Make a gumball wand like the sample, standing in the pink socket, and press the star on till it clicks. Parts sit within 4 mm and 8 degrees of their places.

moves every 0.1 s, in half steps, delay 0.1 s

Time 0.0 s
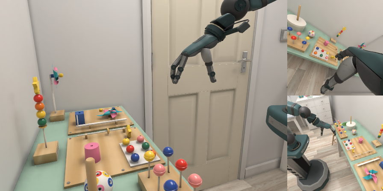C514 R540524394500600499400500500096t515488623i521606624m504606625e654445399

hold
B505500500
B517500500
B529500500
B532500500
B523500500
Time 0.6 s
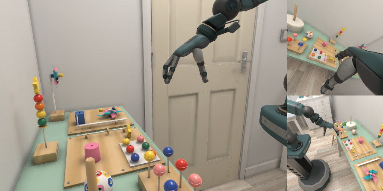C514 R530524394500600499400500500096t515488623i521606624m504606625e644445399

hold
hold
hold
hold
hold
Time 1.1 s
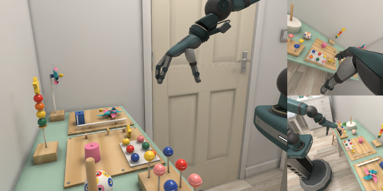C514 R528524394500600499400500500096t515488623i521606624m504606625e642445399

hold
R486502505496508498500t500504501i500496501m500495500
R468504509492516494500t500512501i500488501m500488500
R449508514488522491500i500486501m500488500
R437510517484530489500t500512500i500489500m500488500
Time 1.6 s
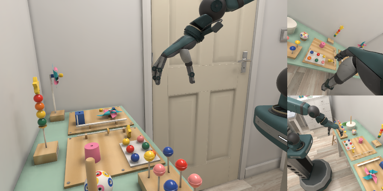C514 R523525395504600494401504510082t515498624i521594626m504596625e634444399

R427510521482536489500t500512500i500489500m500488500
R421512525480538489500t500513500i500489500m500488500
R417512526481540487500t500513500i500489500m500488500
R415514526481540487500t500511500i500489500m500488500
R415520526481540487500t500510500i500488500m500488500
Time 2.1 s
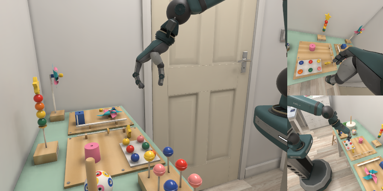C514 R502528400510596473411521541045t515517624i521577626m504577625e608445400

R415528526481540485500t500509500i500487500m500488500
R415538526483540483500t500509500i500487500m500488500
R413548526485540481500t500510500i500493500m500494500
R415560526487538479500t500509500i500495500m500495500
R417570524489536476500t501508498i500492498m500496499
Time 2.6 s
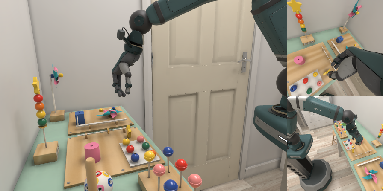C514 R479539406513588455437542565016t515531625i521561626m504562626e578457404

R421580521491534474500t500503500i500499500m500497500
R427582521493530474500t501510497i500494498m500496499
R437578519495526478500t499499500i500503500m500500501
R447568514495522482500t499498501m500501500
R462552508497516486500i500504501
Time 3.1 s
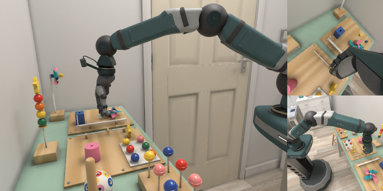C514 R462559411519581445467558574008t515536624i521558625m504559626e552486409

R474536505498510490500t500498501
R486516503
R494506502500502500500
R498500500
hold
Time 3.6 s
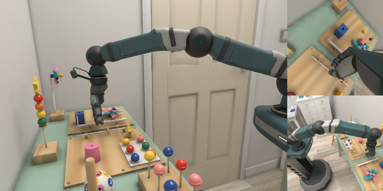C514 R458564412520580443473560575011t515534624i521560625m504560625e547496409

hold
hold
R500506498
R502516498
R504526494500498500500
R504528492
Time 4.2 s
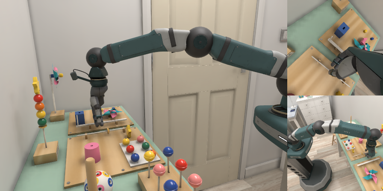C514 R458567411520580443473560575011t515534624i521560625m504560625e547496409

R504526490500498500500
R505522488
R504514490
R502508494500498500500t500506500i500495500m500495500
R502506498
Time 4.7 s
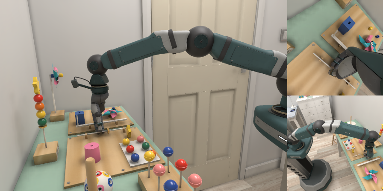C514 R459572409521580444472560575009t515535625i521559626m504559625e546496408

R502504498t500506500i500494500m500495500
Ri500494500m500495500
Rt500502499i500498499m500499499
Rt500507498i499497498m500499499
hold
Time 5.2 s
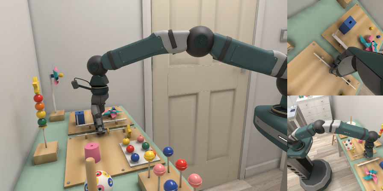C514 R459572408522580444471560575001t515538625i521554626m504555625e547496408

Rt501508498i500496499m500498500
Rt501507498m500498499
R500498500
R500488500
R500474500500502502500
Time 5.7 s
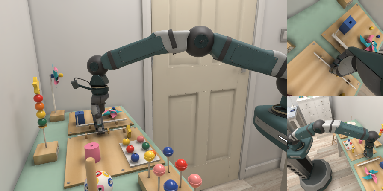C514 R459571408522580444471560575000t515539625i522554626m504555625e547495408

R500456498500502506500
R502444496500502510500
R504438490501502518500
R507440484501504526500
R509442478501506532500
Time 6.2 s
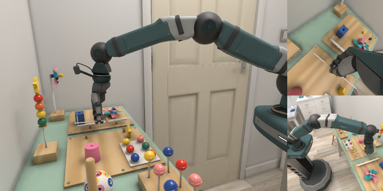C514 R459558406509583444466555576000t515539625i522554626m504555625e555481406

R509444476501508534500
R509448476500506536500
R509450476500506536500
R509454476498506536500
R507458474498506536500
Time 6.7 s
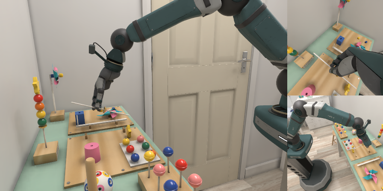C514 R461544400479580444454542578000t515539625i522554626m504555625e571462402

R509466472496504536500
R509472470494504536500
R509478468494504536500
R509484468494502536500
R507490468492502536500
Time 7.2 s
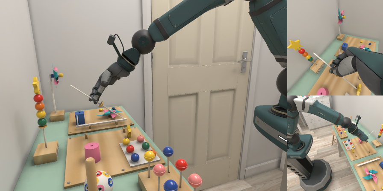C514 R462537392452566442445529578000t515539625i522554626m504555625e583454399

R506494464490500536500
R506496464490500536500
R507496466490500536500
R506496464488498537500
R506498464487498535500
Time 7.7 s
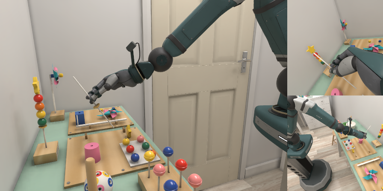C514 R463534383434541437437516576000t515539625i522554626m504555625e584454397

R506498464487498535500
R506498464487496535500
R505498468487496533500
R503500470487496531500
R503500474487496525500
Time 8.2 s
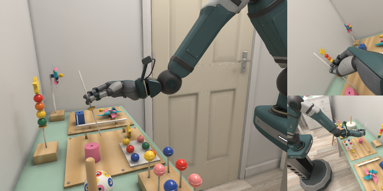C514 R464533374428513432432505573000t515539625i522554626m504555625e576459394

R503500480491496520500
R503498486493498516500
R502500490494498510500
R500500492
R500500496500500502500
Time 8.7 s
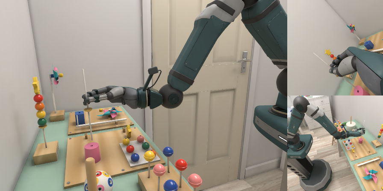C514 R464532370428501430430501572000t515539625i522554626m504555625e572462392

R500498500500500502500
hold
R500500500
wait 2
R502508502498500502500
R504518502496500502500
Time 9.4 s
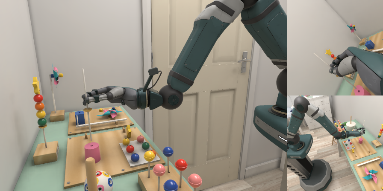C514 R464532370428500430430500572000t515539625i522554626m504555625e571463392

R502518502t501506498i499495498
R502514500
R500510500
R500512500
R500510500
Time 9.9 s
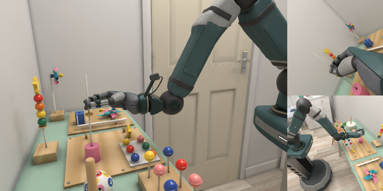C514 R465536370428498430430500572000t515539625i521554626m504555625e568465392

R500506500
hold
hold
hold
R500506500500500502500
R500514502
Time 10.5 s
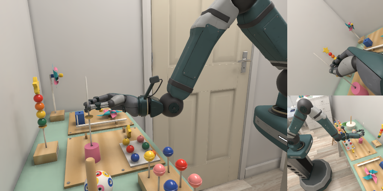C514 R465537370428498430430500572000t515539625i521554626m504555625e567466392

R500524502
R500530500
R500530500
R500528500
R500522500
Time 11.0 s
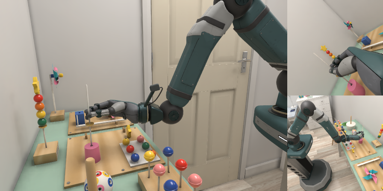C514 R465544370428498430430500572000t515539625i521554626m504555625e563471391

R500518500
hold
hold
hold
Rt500503499i500498499m500499500
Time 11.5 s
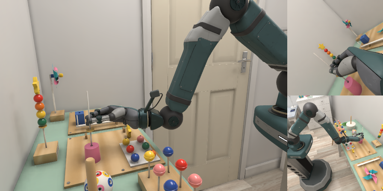C514 R465547370428497430430500572001t515539625i521554626m504555625e561472391

Rt499500500i500499500m500499500
Rt500498500i500502500m500502500
Rt500496500i500504500m500505500
Rt500492500i500509500m500508500
Rt500494500i500507500m500505500
Ri500504500
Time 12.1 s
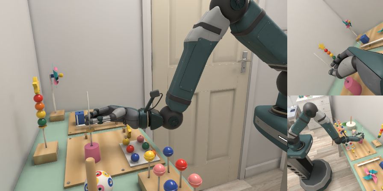C514 R465547370428498430430500572015t515532625i521562626m504562625e561472391

hold
hold
hold
hold
hold
R515500513500502500500t500493500i500507500m500508500
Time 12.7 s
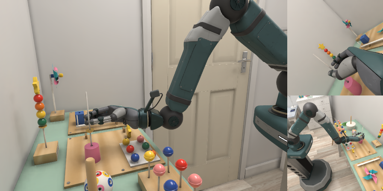C514 R465547370428498430430500572016t515531625i521563626m504562625e561472391

R531500529502504500500
R546500540508506498500
R550500542518508495500
R543500528534504493500
R530500511550500488500
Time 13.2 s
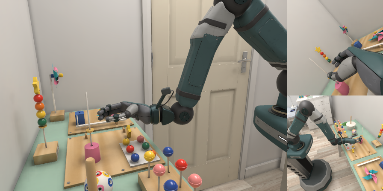C514 R475548379425509434434492575030t515524625i521570626m504570625e567466395

R524500501557496486500
R524500499557494486500
R524502499557492484500
R524502497557490484500
R524502497557486486500
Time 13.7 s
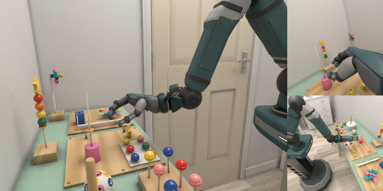C514 R482550379433552447427466559031t515524625i521570626m504570625e579457396

R522502497557484486500
R522504495555482484500
R522504495555480484500
R522504495555478486500
R522504495553476486500
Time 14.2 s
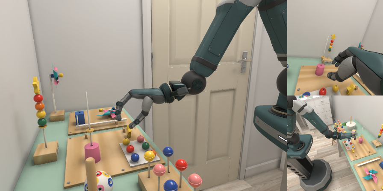C514 R489552380449581471414455524031t515524625i521570626m504570625e590451396

R522504495551474486500
R522506495551472486500
R522508495551470486500
R522508495550468488500
R522514495548466488500
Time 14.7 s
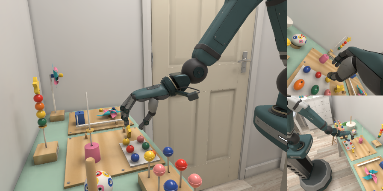C514 R495554380464593502408465480031t515524625i521570626m504570625e597448395

R522522495547464486500
R522530497546464488500
R522534497542464488500
R520534497536468490500
R516530497530472491500
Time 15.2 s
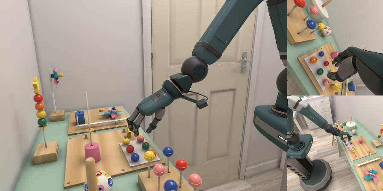C514 R501562380469591528419490443031t515524625i521570626m504570625e596449394

R512522497522480493500
R508514498514486495500
R506508498508492498500
hold
R500500500
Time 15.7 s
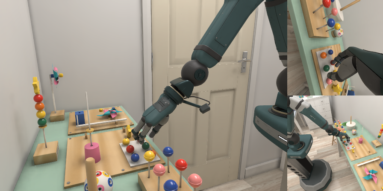C514 R503565380469588535426501433031t515524625i521570626m504570625e594449393

hold
R500502500
R500510500
R500518500498502500500
R500524500
R500524500
R500520500
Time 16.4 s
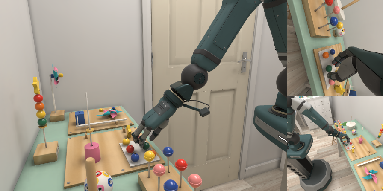C514 R503569380469589535425500433031t515524625i521570626m504570625e590451393

R498516500
hold
hold
Rt500507500i500494500m500495500
hold
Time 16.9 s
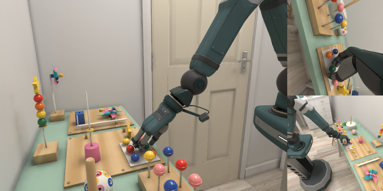C514 R503572380469588535425500433030t515524625i521569626m504570625e589452393

Rt500507500i500494500m500495500
Rt500501500i500496500m500495500
Ri500499500m500495500
Ri500499499m500494500
Rt501506499i500495499m500500499
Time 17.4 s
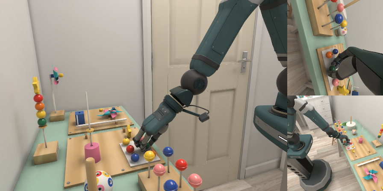C514 R503572380469588535425500433020t514528625i521564626m504562626e589452393

Rt501511497i500493498m500499498
hold
Rt501508498
Rt501506499i500495499m501498500
hold
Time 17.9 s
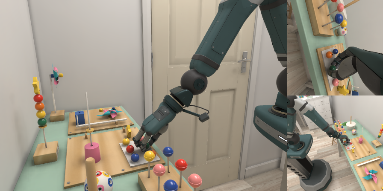C514 R503572380469588535425500433017t515531625i521563626m504562625e589452393

hold
R500486500t501508498m500498499
R498466500t501509498i499494499
R490442496t501507498i499495499
R480426493
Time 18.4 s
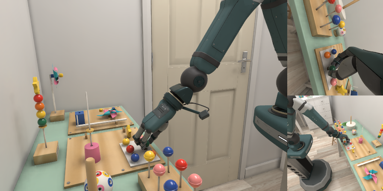C514 R502567380469588535425500433017t515530625i521563626m504562625e593450393

R466414489
R455406486500498500500
R451404484
R449404484
R449402484
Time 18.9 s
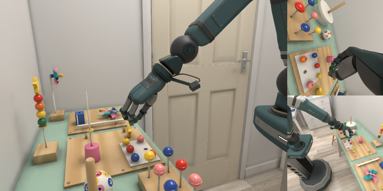C514 R492544377469589534426500433018t515530625i521563626m504562625e600447394

R447404482500498502500
R439414481t501508498i500494498
R431426477500498500500t501507498i500495498
R427452475500498500500m500499500
R429474475
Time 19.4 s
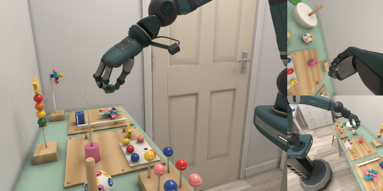C514 R476521371468589534427500432017t515530625i521563626m504562625e593450392

R441490481t501508498i500494498m500498499
R459498486t501509498
R480500493t501507498i499495499
Rt501506499m500499500
hold
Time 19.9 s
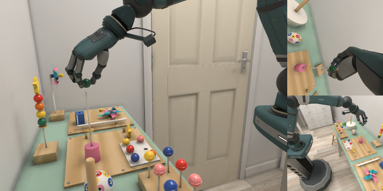C514 R465519368468589534427500431017t515530624i521563626m504562625e585454391

R500500500
Ri500495499
hold
hold
R500506498500498500500
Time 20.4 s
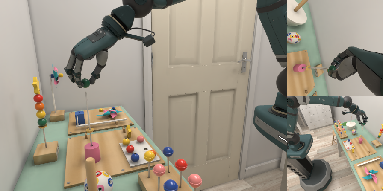C514 R464519368468588533428499431018t515530625i521563626m504562625e585454391

R500512496
R500514496
R500514500500500500500
R500516500
R500520500
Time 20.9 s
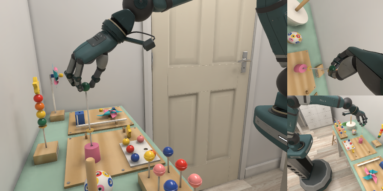C514 R464522367467588534428500431018t515530625i521563626m504562625e584454390

R500526502
R500534504
R500546504
R500556504
R500564504
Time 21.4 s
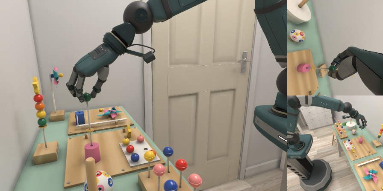C514 R464532368467588534428500431018t515530625i521563626m504562625e582456390

R500566502
R500558500
R500548500
R500536500
R500526500t501505499i500496499
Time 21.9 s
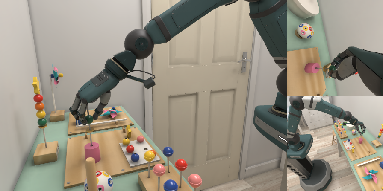C514 R464547368467588534428500431018t515530625i521563626m504562625e577459389

R500512500t500502500i500499500m500499500
Rt500499500i500501500m500501500
Rt500497500i500503500m500504500
Rt500495500i500505500m500506500
Ri500505500
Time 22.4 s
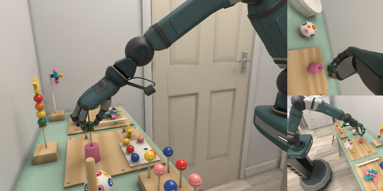C514 R464549368467588534428500431023t514528625i522565626m504565625e576459389

R500500500i500503500
Rt501500499i500500499
hold
hold
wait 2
R513500487500498500500t500499500i500502500m500501499
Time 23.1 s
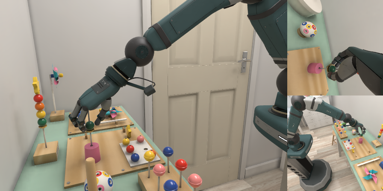C514 R464549368467588534428500431028t515525624i522568625m504568626e576459389

R527500477500496500500
R545504476500494500500m500501500
R558510488
R565516523500502500500
R563522559500508500500
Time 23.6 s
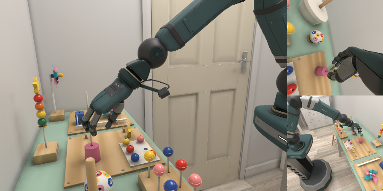C514 R476551366466588533430499429031t515524624i522570625m504570625e584455389

R547530580500514498500
R532538585500516498500
R521544571500514498500
R516546553502510500500
R512542536502506500500
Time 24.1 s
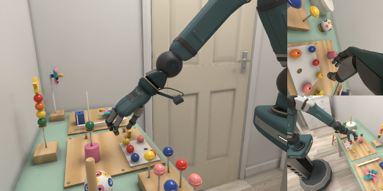C514 R485561384470588536422499437031t515524624i522570625m504570625e586453394

R509532524
R505516512
hold
hold
hold
R500510500
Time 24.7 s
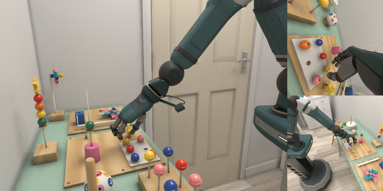C514 R487565387471588537421500438031t515524624i522570625m504570625e584454395

R500518500
R500524500
R500524502
R500522502
R500516500
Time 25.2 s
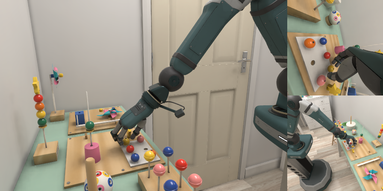C514 R487571387471588537421500438031t515524624i522570625m504570625e580456394

hold
R500502500
Rt500504500i500496500m500495500
hold
Rt500504500i499500500m500495500
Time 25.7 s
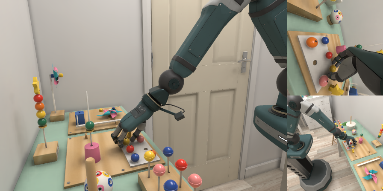C514 R487572387471588537421500438026t515527624i522569626m504566625e579457394

Rt500504500m500495500
Ri500501500m500495500
Rt500499500i500499500m500499500
Rt500503499i500497499m500499499
Rt500505499i500496499
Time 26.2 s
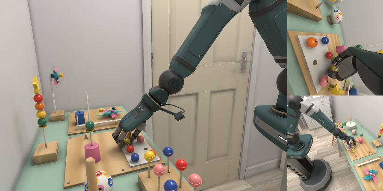C514 R487572387471588537421500438022t515529624i521569625m504563626e579457394

Ri500496499m500498499
Ri500495499
Rt500502499i500496499
hold
hold
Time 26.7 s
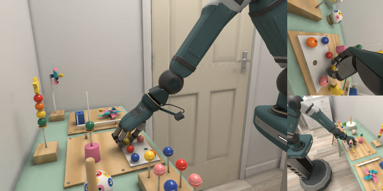C514 R487572387471588537421500438021t515530624i521569625m504563625e579457394

R502486500
R500468500t500504500m501497499
R496446496i500498500
R492430492t500504499
R485416489t499502499m500497499
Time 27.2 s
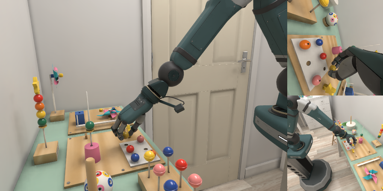C514 R486562386471588537421500438019t516531624i521566625m504563625e585453395

R479406485500498498500
R477400481500496498500
R477400479t500502500
R477400481500496500500
R475402479
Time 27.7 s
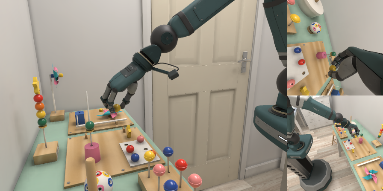C514 R480536382471589536423500436019t515530624i521565625m504563625e594449395

R467412471500496500500
R456424462500494502500
R448450456500494502500
R448476456500494500500
R458494464500494500500
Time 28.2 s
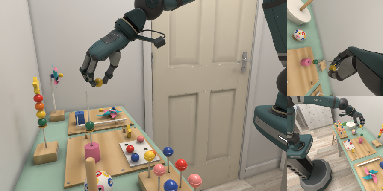C514 R469519372469589535426501432019t515530624i521565625m504563625e589452392

R471500473
R485500485
hold
hold
hold
hold
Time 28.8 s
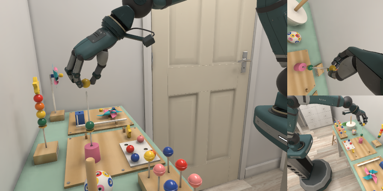C514 R465519368468589534427500431019t515530624i521565625m504563625e585454391

R500504498
R500510498
R500512498
R500514498
R500516500
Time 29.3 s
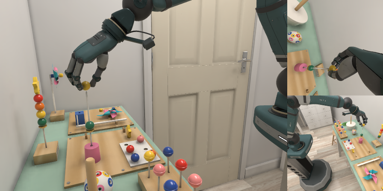C514 R464522368468589534427500431019t515530624i521565625m504563625e584454390

R500520500
R500526500
R500536500
R498548500
R500558500
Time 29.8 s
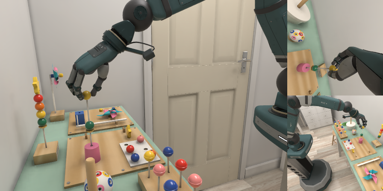C514 R464530368468589534427500431019t515530624i521565625m504563625e582455390

R500558498
R500552498t500504499
R500540500
R502528500t500503499m500498499
R502512500t500501500m500499500
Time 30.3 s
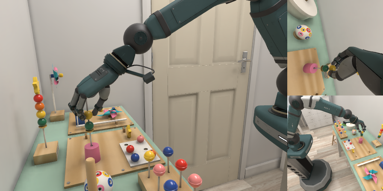C514 R464543368468589534427500431019t515530624i521565625m504563625e578458389

Rt500498500i500501500m500501500
R500500500t500496500i500504500m500503500
hold
Ri500500501m500504500
R500500500i500499500
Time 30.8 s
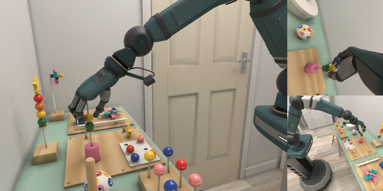C514 R464543368468589534427500431026t515526624i521569625m504566625e578458389

Rt500499500i500499500
hold
hold
R513500485500496500500t500498500i500502500m500502500
R531502473500494500500
R555508472500492500500
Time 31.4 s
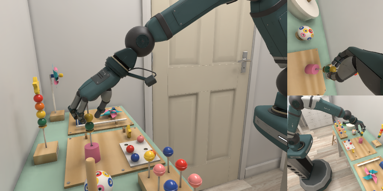C514 R467543365467589533429500430030t515524624i521569625m504570625e580457389

R573516479500492500500
R594528496500494500500
R605540514
R607550523500498500500
R599556522
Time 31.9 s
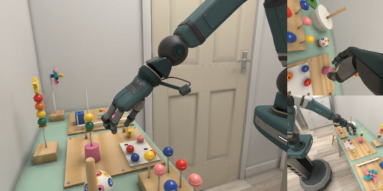C514 R491552365465588532432500426031t515524624i521569625m504570626e594450390

R581558519
R563556513
R542546510502498498500
R528534507
R514518503
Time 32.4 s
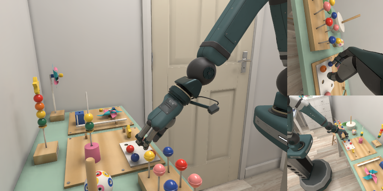C514 R507565368465588532433500426031t515524624i521569625m504570626e596449391

hold
hold
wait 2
R500508500
R500518500
R500526498498502500500
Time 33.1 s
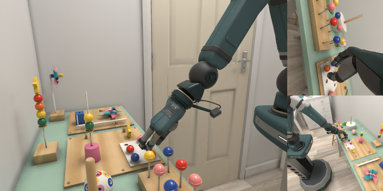C514 R507567368465588532433500426031t515524624i521569625m504570626e595449390

R500526498
R500520500
R500516500
hold
hold
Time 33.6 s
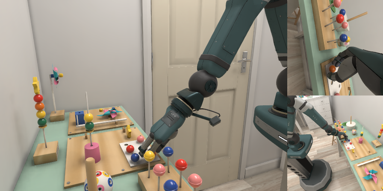C514 R507572368465588531433500426031t515524624i521569625m504570626e591451389

hold
Rt500505501i500497501m500495500
Rt500505501
Rt500505500i500495500m500494500
Rt500506500i500493500m500494500
Rt500506500i500494500m500494500
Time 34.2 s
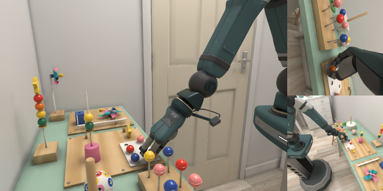C514 R507572368465588531433500426020t515529625i521564626m504564626e591451389

Rt500501500m500499500
Rt500506498i500497499m500498499
Rt501509497i500496498m500497498
hold
Rt500506499i500497499m500498499
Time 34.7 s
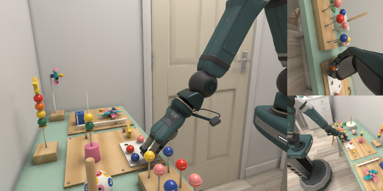C514 R507572368465588531433500426017t515530625i521563626m504562626e591451389

hold
hold
R500484500
R498464500
R488442501
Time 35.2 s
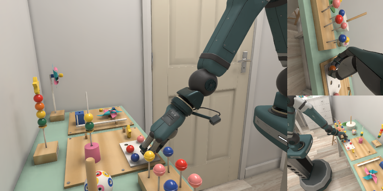C514 R507568368465588531433500426018t515530625i521563626m504563626e594450390

R474428499
R458414500500502500500
R448406500500504500500
R444404498
R442404498500502500500t500506498i500496499
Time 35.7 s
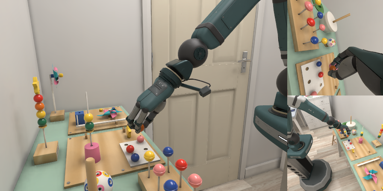C514 R496546368466588532431500427018t515530625i521563626m504563626e601447393

R442404500500504502500t500507498
R440406501i500495499m501497499
R434414499500502500500
R424426497500504500500t500507498
R418450498m500497499
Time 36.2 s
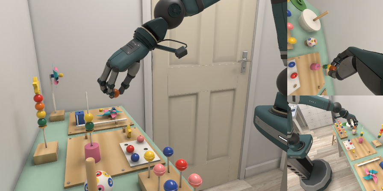C514 R479522367467588533429500429017t515530625i522562626m505563626e597448392

R422474499500502502500
R438490499500502502500
R458498500
R478500499
R492502500t501505499i499497499m500498499
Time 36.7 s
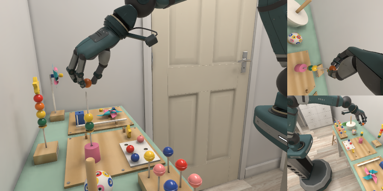C514 R465519367467588534428500431017t515530625i522562626m504563626e585454390

R498500500
hold
Ri500497499
hold
hold
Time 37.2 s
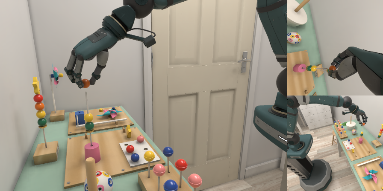C514 R465519367467588534428499430018t515530625i521563626m504563625e585454390

R500504498
R500510498
R500514498
R500514500
R500516500
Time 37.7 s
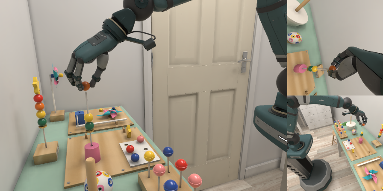C514 R465522367467588533428499430018t515530625i521563626m504563625e585454390

R500520500
R500528502
R498538504
R500546506
R500548504
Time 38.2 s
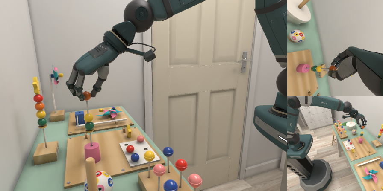C514 R464530367467588534428500431018t515530625i521563626m504563625e583455390

R500542502
R500530500t500504499i500498500
R500516500t500501500i500499500m500499500
Rt500499500i500501500m500501500
Rt500497500i500503500m500503500
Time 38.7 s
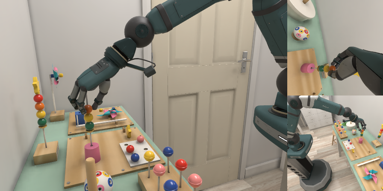C514 R464537368467588534428499431019t515529625i521563626m504563626e581456390

R500500500500500498500t500495500i500505500m500505500
Ri500505500m500505500
Rt500498500i500503500m500503500
hold
hold
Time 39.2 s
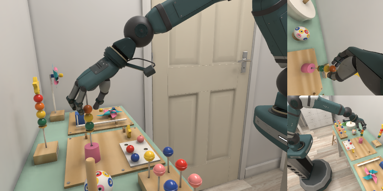C514 R464537368468588534428500431029t515525625i521569626m504569626e580456389

hold
Rt500501500
R508500494t500499500i500501500m500501500
R519500481500496500500
R535504476500494502500
R549514480500494502500
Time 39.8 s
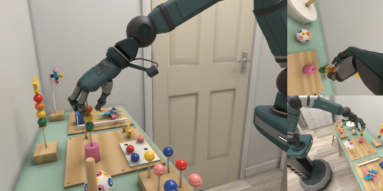C514 R468537364466588533430500429031t515524625i522570626m504570626e583455389

R558536498
R563556521500502498500
R562570539500506498500
R558576544500506500500
R550574538500506500500
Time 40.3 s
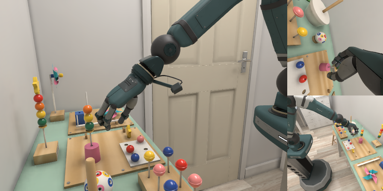C514 R484552370466588533429499430031t515524625i522570626m504570626e589452391

R537566530
R527554523
R519540515500502498500
R510524510
R504512506
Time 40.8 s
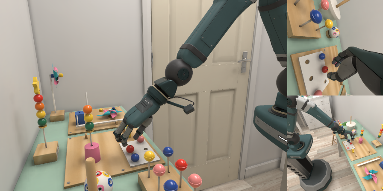C514 R491565375468588534427500432031t515524625i522570626m504570626e586453391

R500502502500500500500
hold
hold
hold
R500510500
R500520500
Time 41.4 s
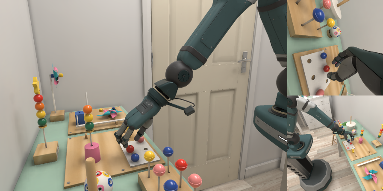C514 R491566375468588534427500432031t515524625i522570626m504570626e586453391

R500524500
R500524500
R500522500
R500516500
R500508500
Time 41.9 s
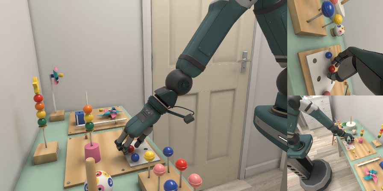C514 R491572375468588534427500432031t515524625i521570626m504570626e582456390

hold
R500502502t500507500i500493500m500494500
hold
Rt500507499i500493499m500494499
Ri500493499m500494499
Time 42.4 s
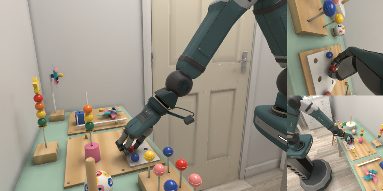C514 R491572375468588534427499432020t515529625i521564626m504564626e582456390

Rt500501500i500498500m500497500
Rt500505499i500497499m500499500
Rt501509497i500496498m500500499
Rt501509498m500499499
Ri500494499m500497499
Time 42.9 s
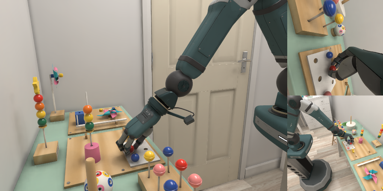C514 R491572375468588534427500432018t515531624i521563625m504563625e582456390

hold
R500502500
R500500500
R500488500
R500470500
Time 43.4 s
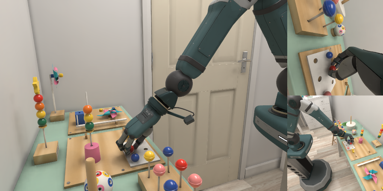C514 R491571375468588534427500432017t515530625i522562626m504563625e582455391

R496448500t500506499i499496499m500498499
R490430498
R482416495
R478406493
R476402493
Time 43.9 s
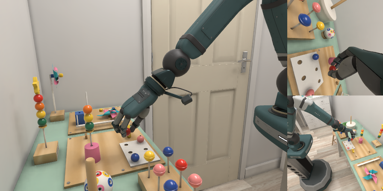C514 R488552374468588534427500432017t515530625i521562626m504563625e592450392

R476400493
R474400493500498500500
R470402491
R457410488
R445422482
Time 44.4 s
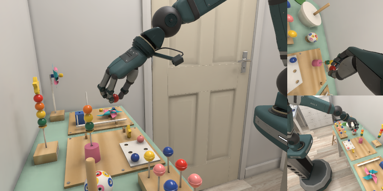C514 R480526372468588534427500431017t515530625i521562626m504563625e597448393

R437450479500498500500
R437476479t500507498
R447492484t500508497i500495498
R463498488t501507498
R482500493t501506499i500496499
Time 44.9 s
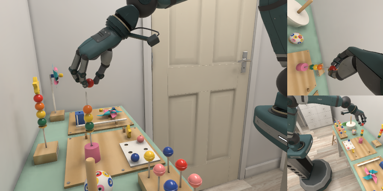C514 R466519367468589534428500431017t515530624i521562625m504563625e586453391

hold
hold
R500500500
hold
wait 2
R500506500
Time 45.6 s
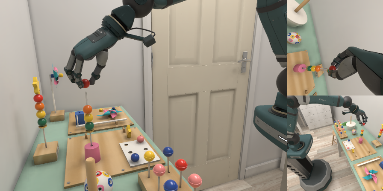C514 R465519367467588534428500431017t515530625i521562626m504563625e585454390

R500512498
R500514498
R500512500
R500514500
R500520500
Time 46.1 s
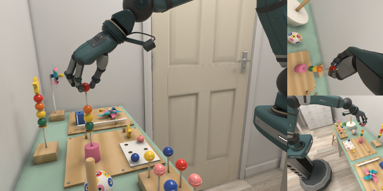C514 R465523367467588533428500431017t515530625i521562626m504563625e584454390

R500528504
R500534506
R500532506
R500526502t500505499i499497499m501499500
R500514502t500502500i500499500m500499500
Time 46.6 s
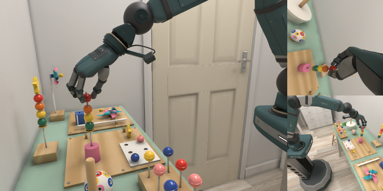C514 R465530368467588534428500431018t515530625i521562626m504563625e583455390

R500506500t500499500i500501500m500501500
Rt500497500i500503500m500503500
R500500500t500495500i500505500m500505500
Ri500505500m500506500
Rm500503500
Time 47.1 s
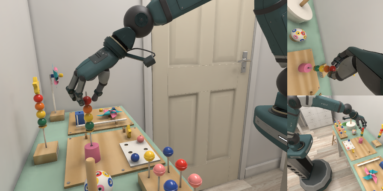C514 R465531368467588534428500431028t515525625i521568626m504568626e582455390

Rt500500499
hold
Ri500499500m500499500
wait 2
R513500487500496500500
R531500475500494500500
R551506480498496498500
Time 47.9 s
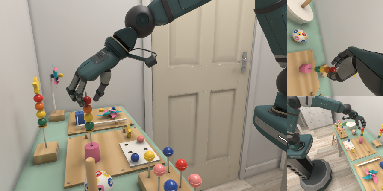C514 R467531365467588533429500429028t515525624i521568626m504568626e584454390

R566514499494502496500
R571526533490514494500
R565538565486526491500i500498500m500499500
R540548592483538487500t501504499i500495499m500498499
R515556605479546487500t500502500i500498500m500498500
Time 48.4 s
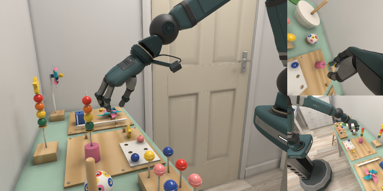C514 R484539376477593529418498442025t515526624i521566626m504567625e594449394

R501562606479548487500t500503500i500498499m500499500
R498562600482546489500t500500501i500501500
R502558586484538491500
R505552568488530495500
R508542550492520496500
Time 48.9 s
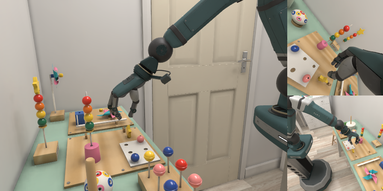C514 R485555398495598518403499477023t515528625i521565625m504566625e587452399

R507530534496514498500
R505516518
hold
R500500504500500500500
hold
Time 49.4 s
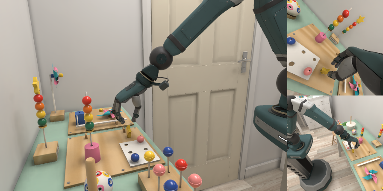C514 R486559402497599516401500483023t515527625i521565625m504566625e586453400

hold
hold
R500508498
R500518498
R500528500
R500532500
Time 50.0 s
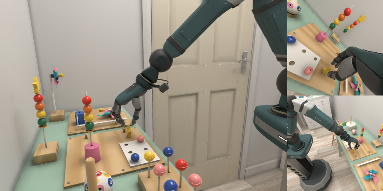C514 R486563402497599516401500483023t515527625i521565625m504566625e584454400

R500532500
R502530500500500498500
R502522500
R500516500
R500508500
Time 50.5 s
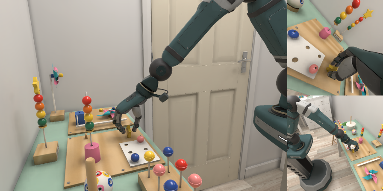C514 R487569402498599516401501483023t515527625i521565625m504566625e580456401

hold
hold
Rt500506500i500495500m500495500
hold
Rt500506500i500495500m500495500
Rt500506500i500495500m500495500
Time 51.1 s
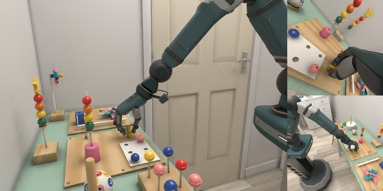C514 R487570402498599516401500483014t515532625i521561625m504562625e580456401

Rt500506500i500495500m500495500
Rt500506500i500494500m500495500
Rt501508497i499495498m500498499
Rt502524490i499486494m501493496
Rt505537480i498477488m501488493
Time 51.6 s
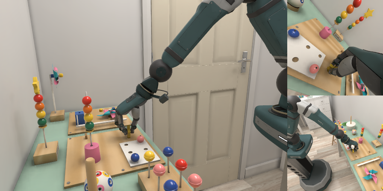C514 R487570402498599516401500483006t515537625i521557626m504558626e580456401

Rt505540477i498474486m501486493
Ri497473486m500485493
hold
hold
hold
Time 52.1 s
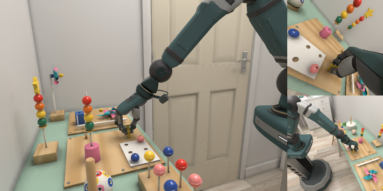C514 R487570402498599516401500483003t515539624i522557625m502557625e580456401

R500484500
R498464498
R494442490500498500500
R487426481500496500500
R479412469500492500500
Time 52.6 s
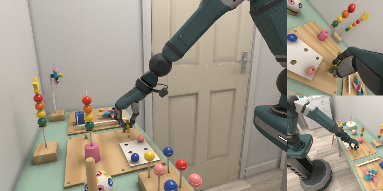C514 R486561401497599516402500482003t515539624i522557625m502557625e585453400

R474406459500492500500
R470404453500490500500
R468404453500490500500
R470404451500492500500
R470404451500492500500
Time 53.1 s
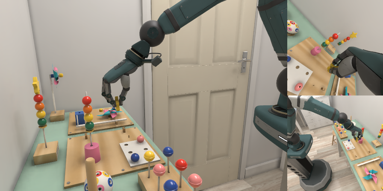C514 R478536390496599516403500474003t515539624i522557625m502557625e589451397

R464412444500490500500
R459426436500490500500
R457452432500488500500
R457472434500490500500i498472485m503485492
R466490445500492502500
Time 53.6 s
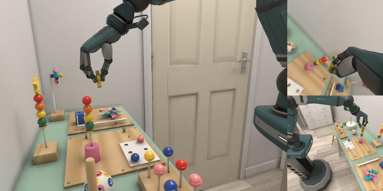C514 R468517375495599516406501465003t515539624i522557625m502557625e582455392

R476498461500494502500
R489500478
hold
hold
hold
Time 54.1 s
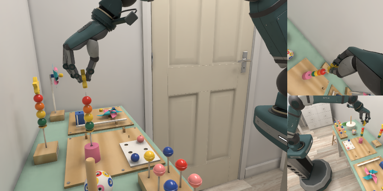C514 R463517368494599515408501462003t515539624i520557625m502557625e579457390

R500500498
R500500498500500500500
R500500500
hold
Rt505538478i499472485
hold
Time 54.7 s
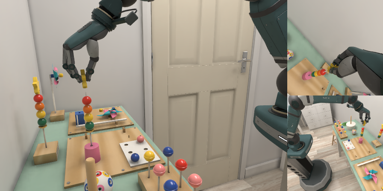C514 R463516368494599515408500462003t515539624i520557625m502557625e579458390

R502500500496504502500
R504504502492508506500
R506506502492508508500
R504506502
R500508500
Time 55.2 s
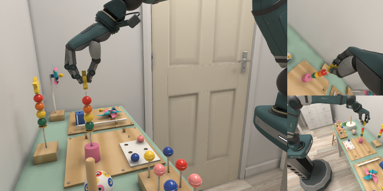C514 R464517368490599511406495466003t515539624i521557625m502557625e581456391

R498510500
R500510500
R500510500
R500512500
R500514500
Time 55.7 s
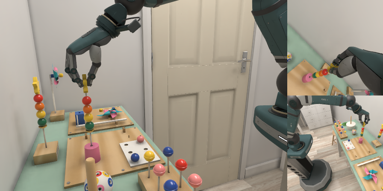C514 R464520368490599511406495466003t515539624i521557625m502557625e581456391

R500514500
R500512500
R500514500
R500518500
R500520500t504538479
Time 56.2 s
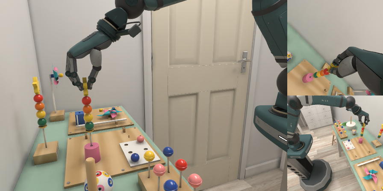C514 R464522368490599511406494466003t515539624i521557625m502557625e581456391

hold
hold
R504510498t503532484i498476488m502487494
R508504498t502525489i499481491m502490495
R506502498t500518493i499485494m502492496
Rt499512496i496490496m501495498
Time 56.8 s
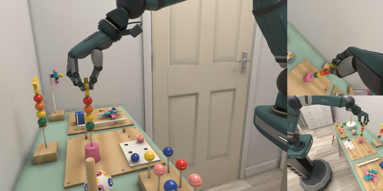C514 R465522368490599511406494466004t514537625i525554625m504557625e582456391

R496504502t500510497i495494498m501496499
R490504504t501508498i498496499m500497499
Rt502507498i500497499m500497499
Rt502506499i500498499m500498499
Rt503505499
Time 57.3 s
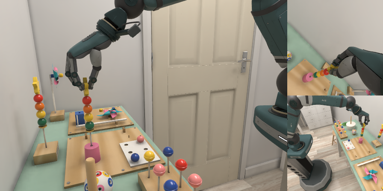C514 R464522368490599511406495466006t513536625i521556625m504558626e580456391

R498504500i500498499
Rt502504499i500499500
hold
Rt501503499m500499499
Rt500501500i500499500m500499500
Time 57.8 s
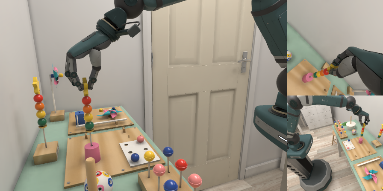C514 R464522368490599511406495466007t514536625i521557626m504559625e580456391

Rt500499500i500501499m500501500
Rt500497500i500503499m500503500
Rt500495500i500505500m500505500
Rt501492499i500508500m500507500
Rt501494499i500505500m500504500
Rt501497500
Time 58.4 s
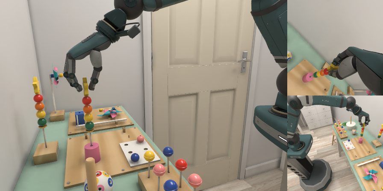C514 R464522368491599511406495466020t514529624i521564625m504565625e580456391

hold
Rt500501500
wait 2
R500484500t500496500i500505500m500504500
R502466502500502500500
R511450514
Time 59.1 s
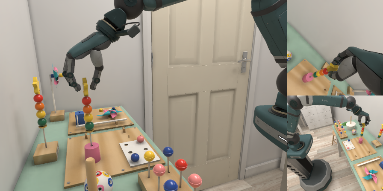C514 R463520368490599511406495466026t515526624i521568625m504568625e581456391

R521448529500504500500
R540464550500508500500
R557482570500512498500
R559494574500512498500
R551498566500510500500
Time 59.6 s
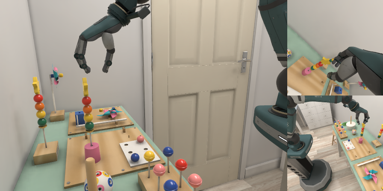C514 R473511380491599511404495473031t515524624i521570625m504570625e593449396

R538500550500508500500
R528500535500506498500
R515500521500504498500
hold
R500500502
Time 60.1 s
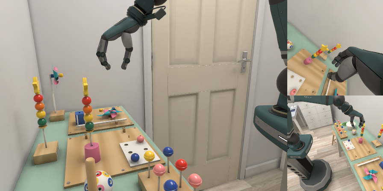C514 R481511389492599512402495478031t515524624i521570625m504570625e600447398

hold
hold
hold
hold
hold
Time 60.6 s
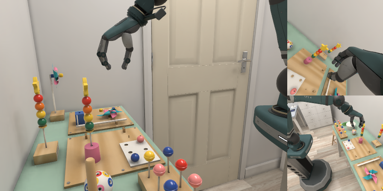C514 R481511389492599512402495478031t515524624i521570625m504570625e600447398

hold
hold
hold
hold
hold
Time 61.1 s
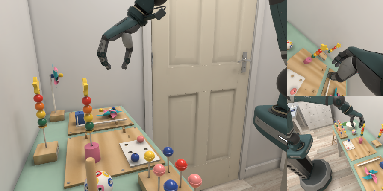C514 R481511389492599512402495478031t515524624i521570625m504570625e600447398

done
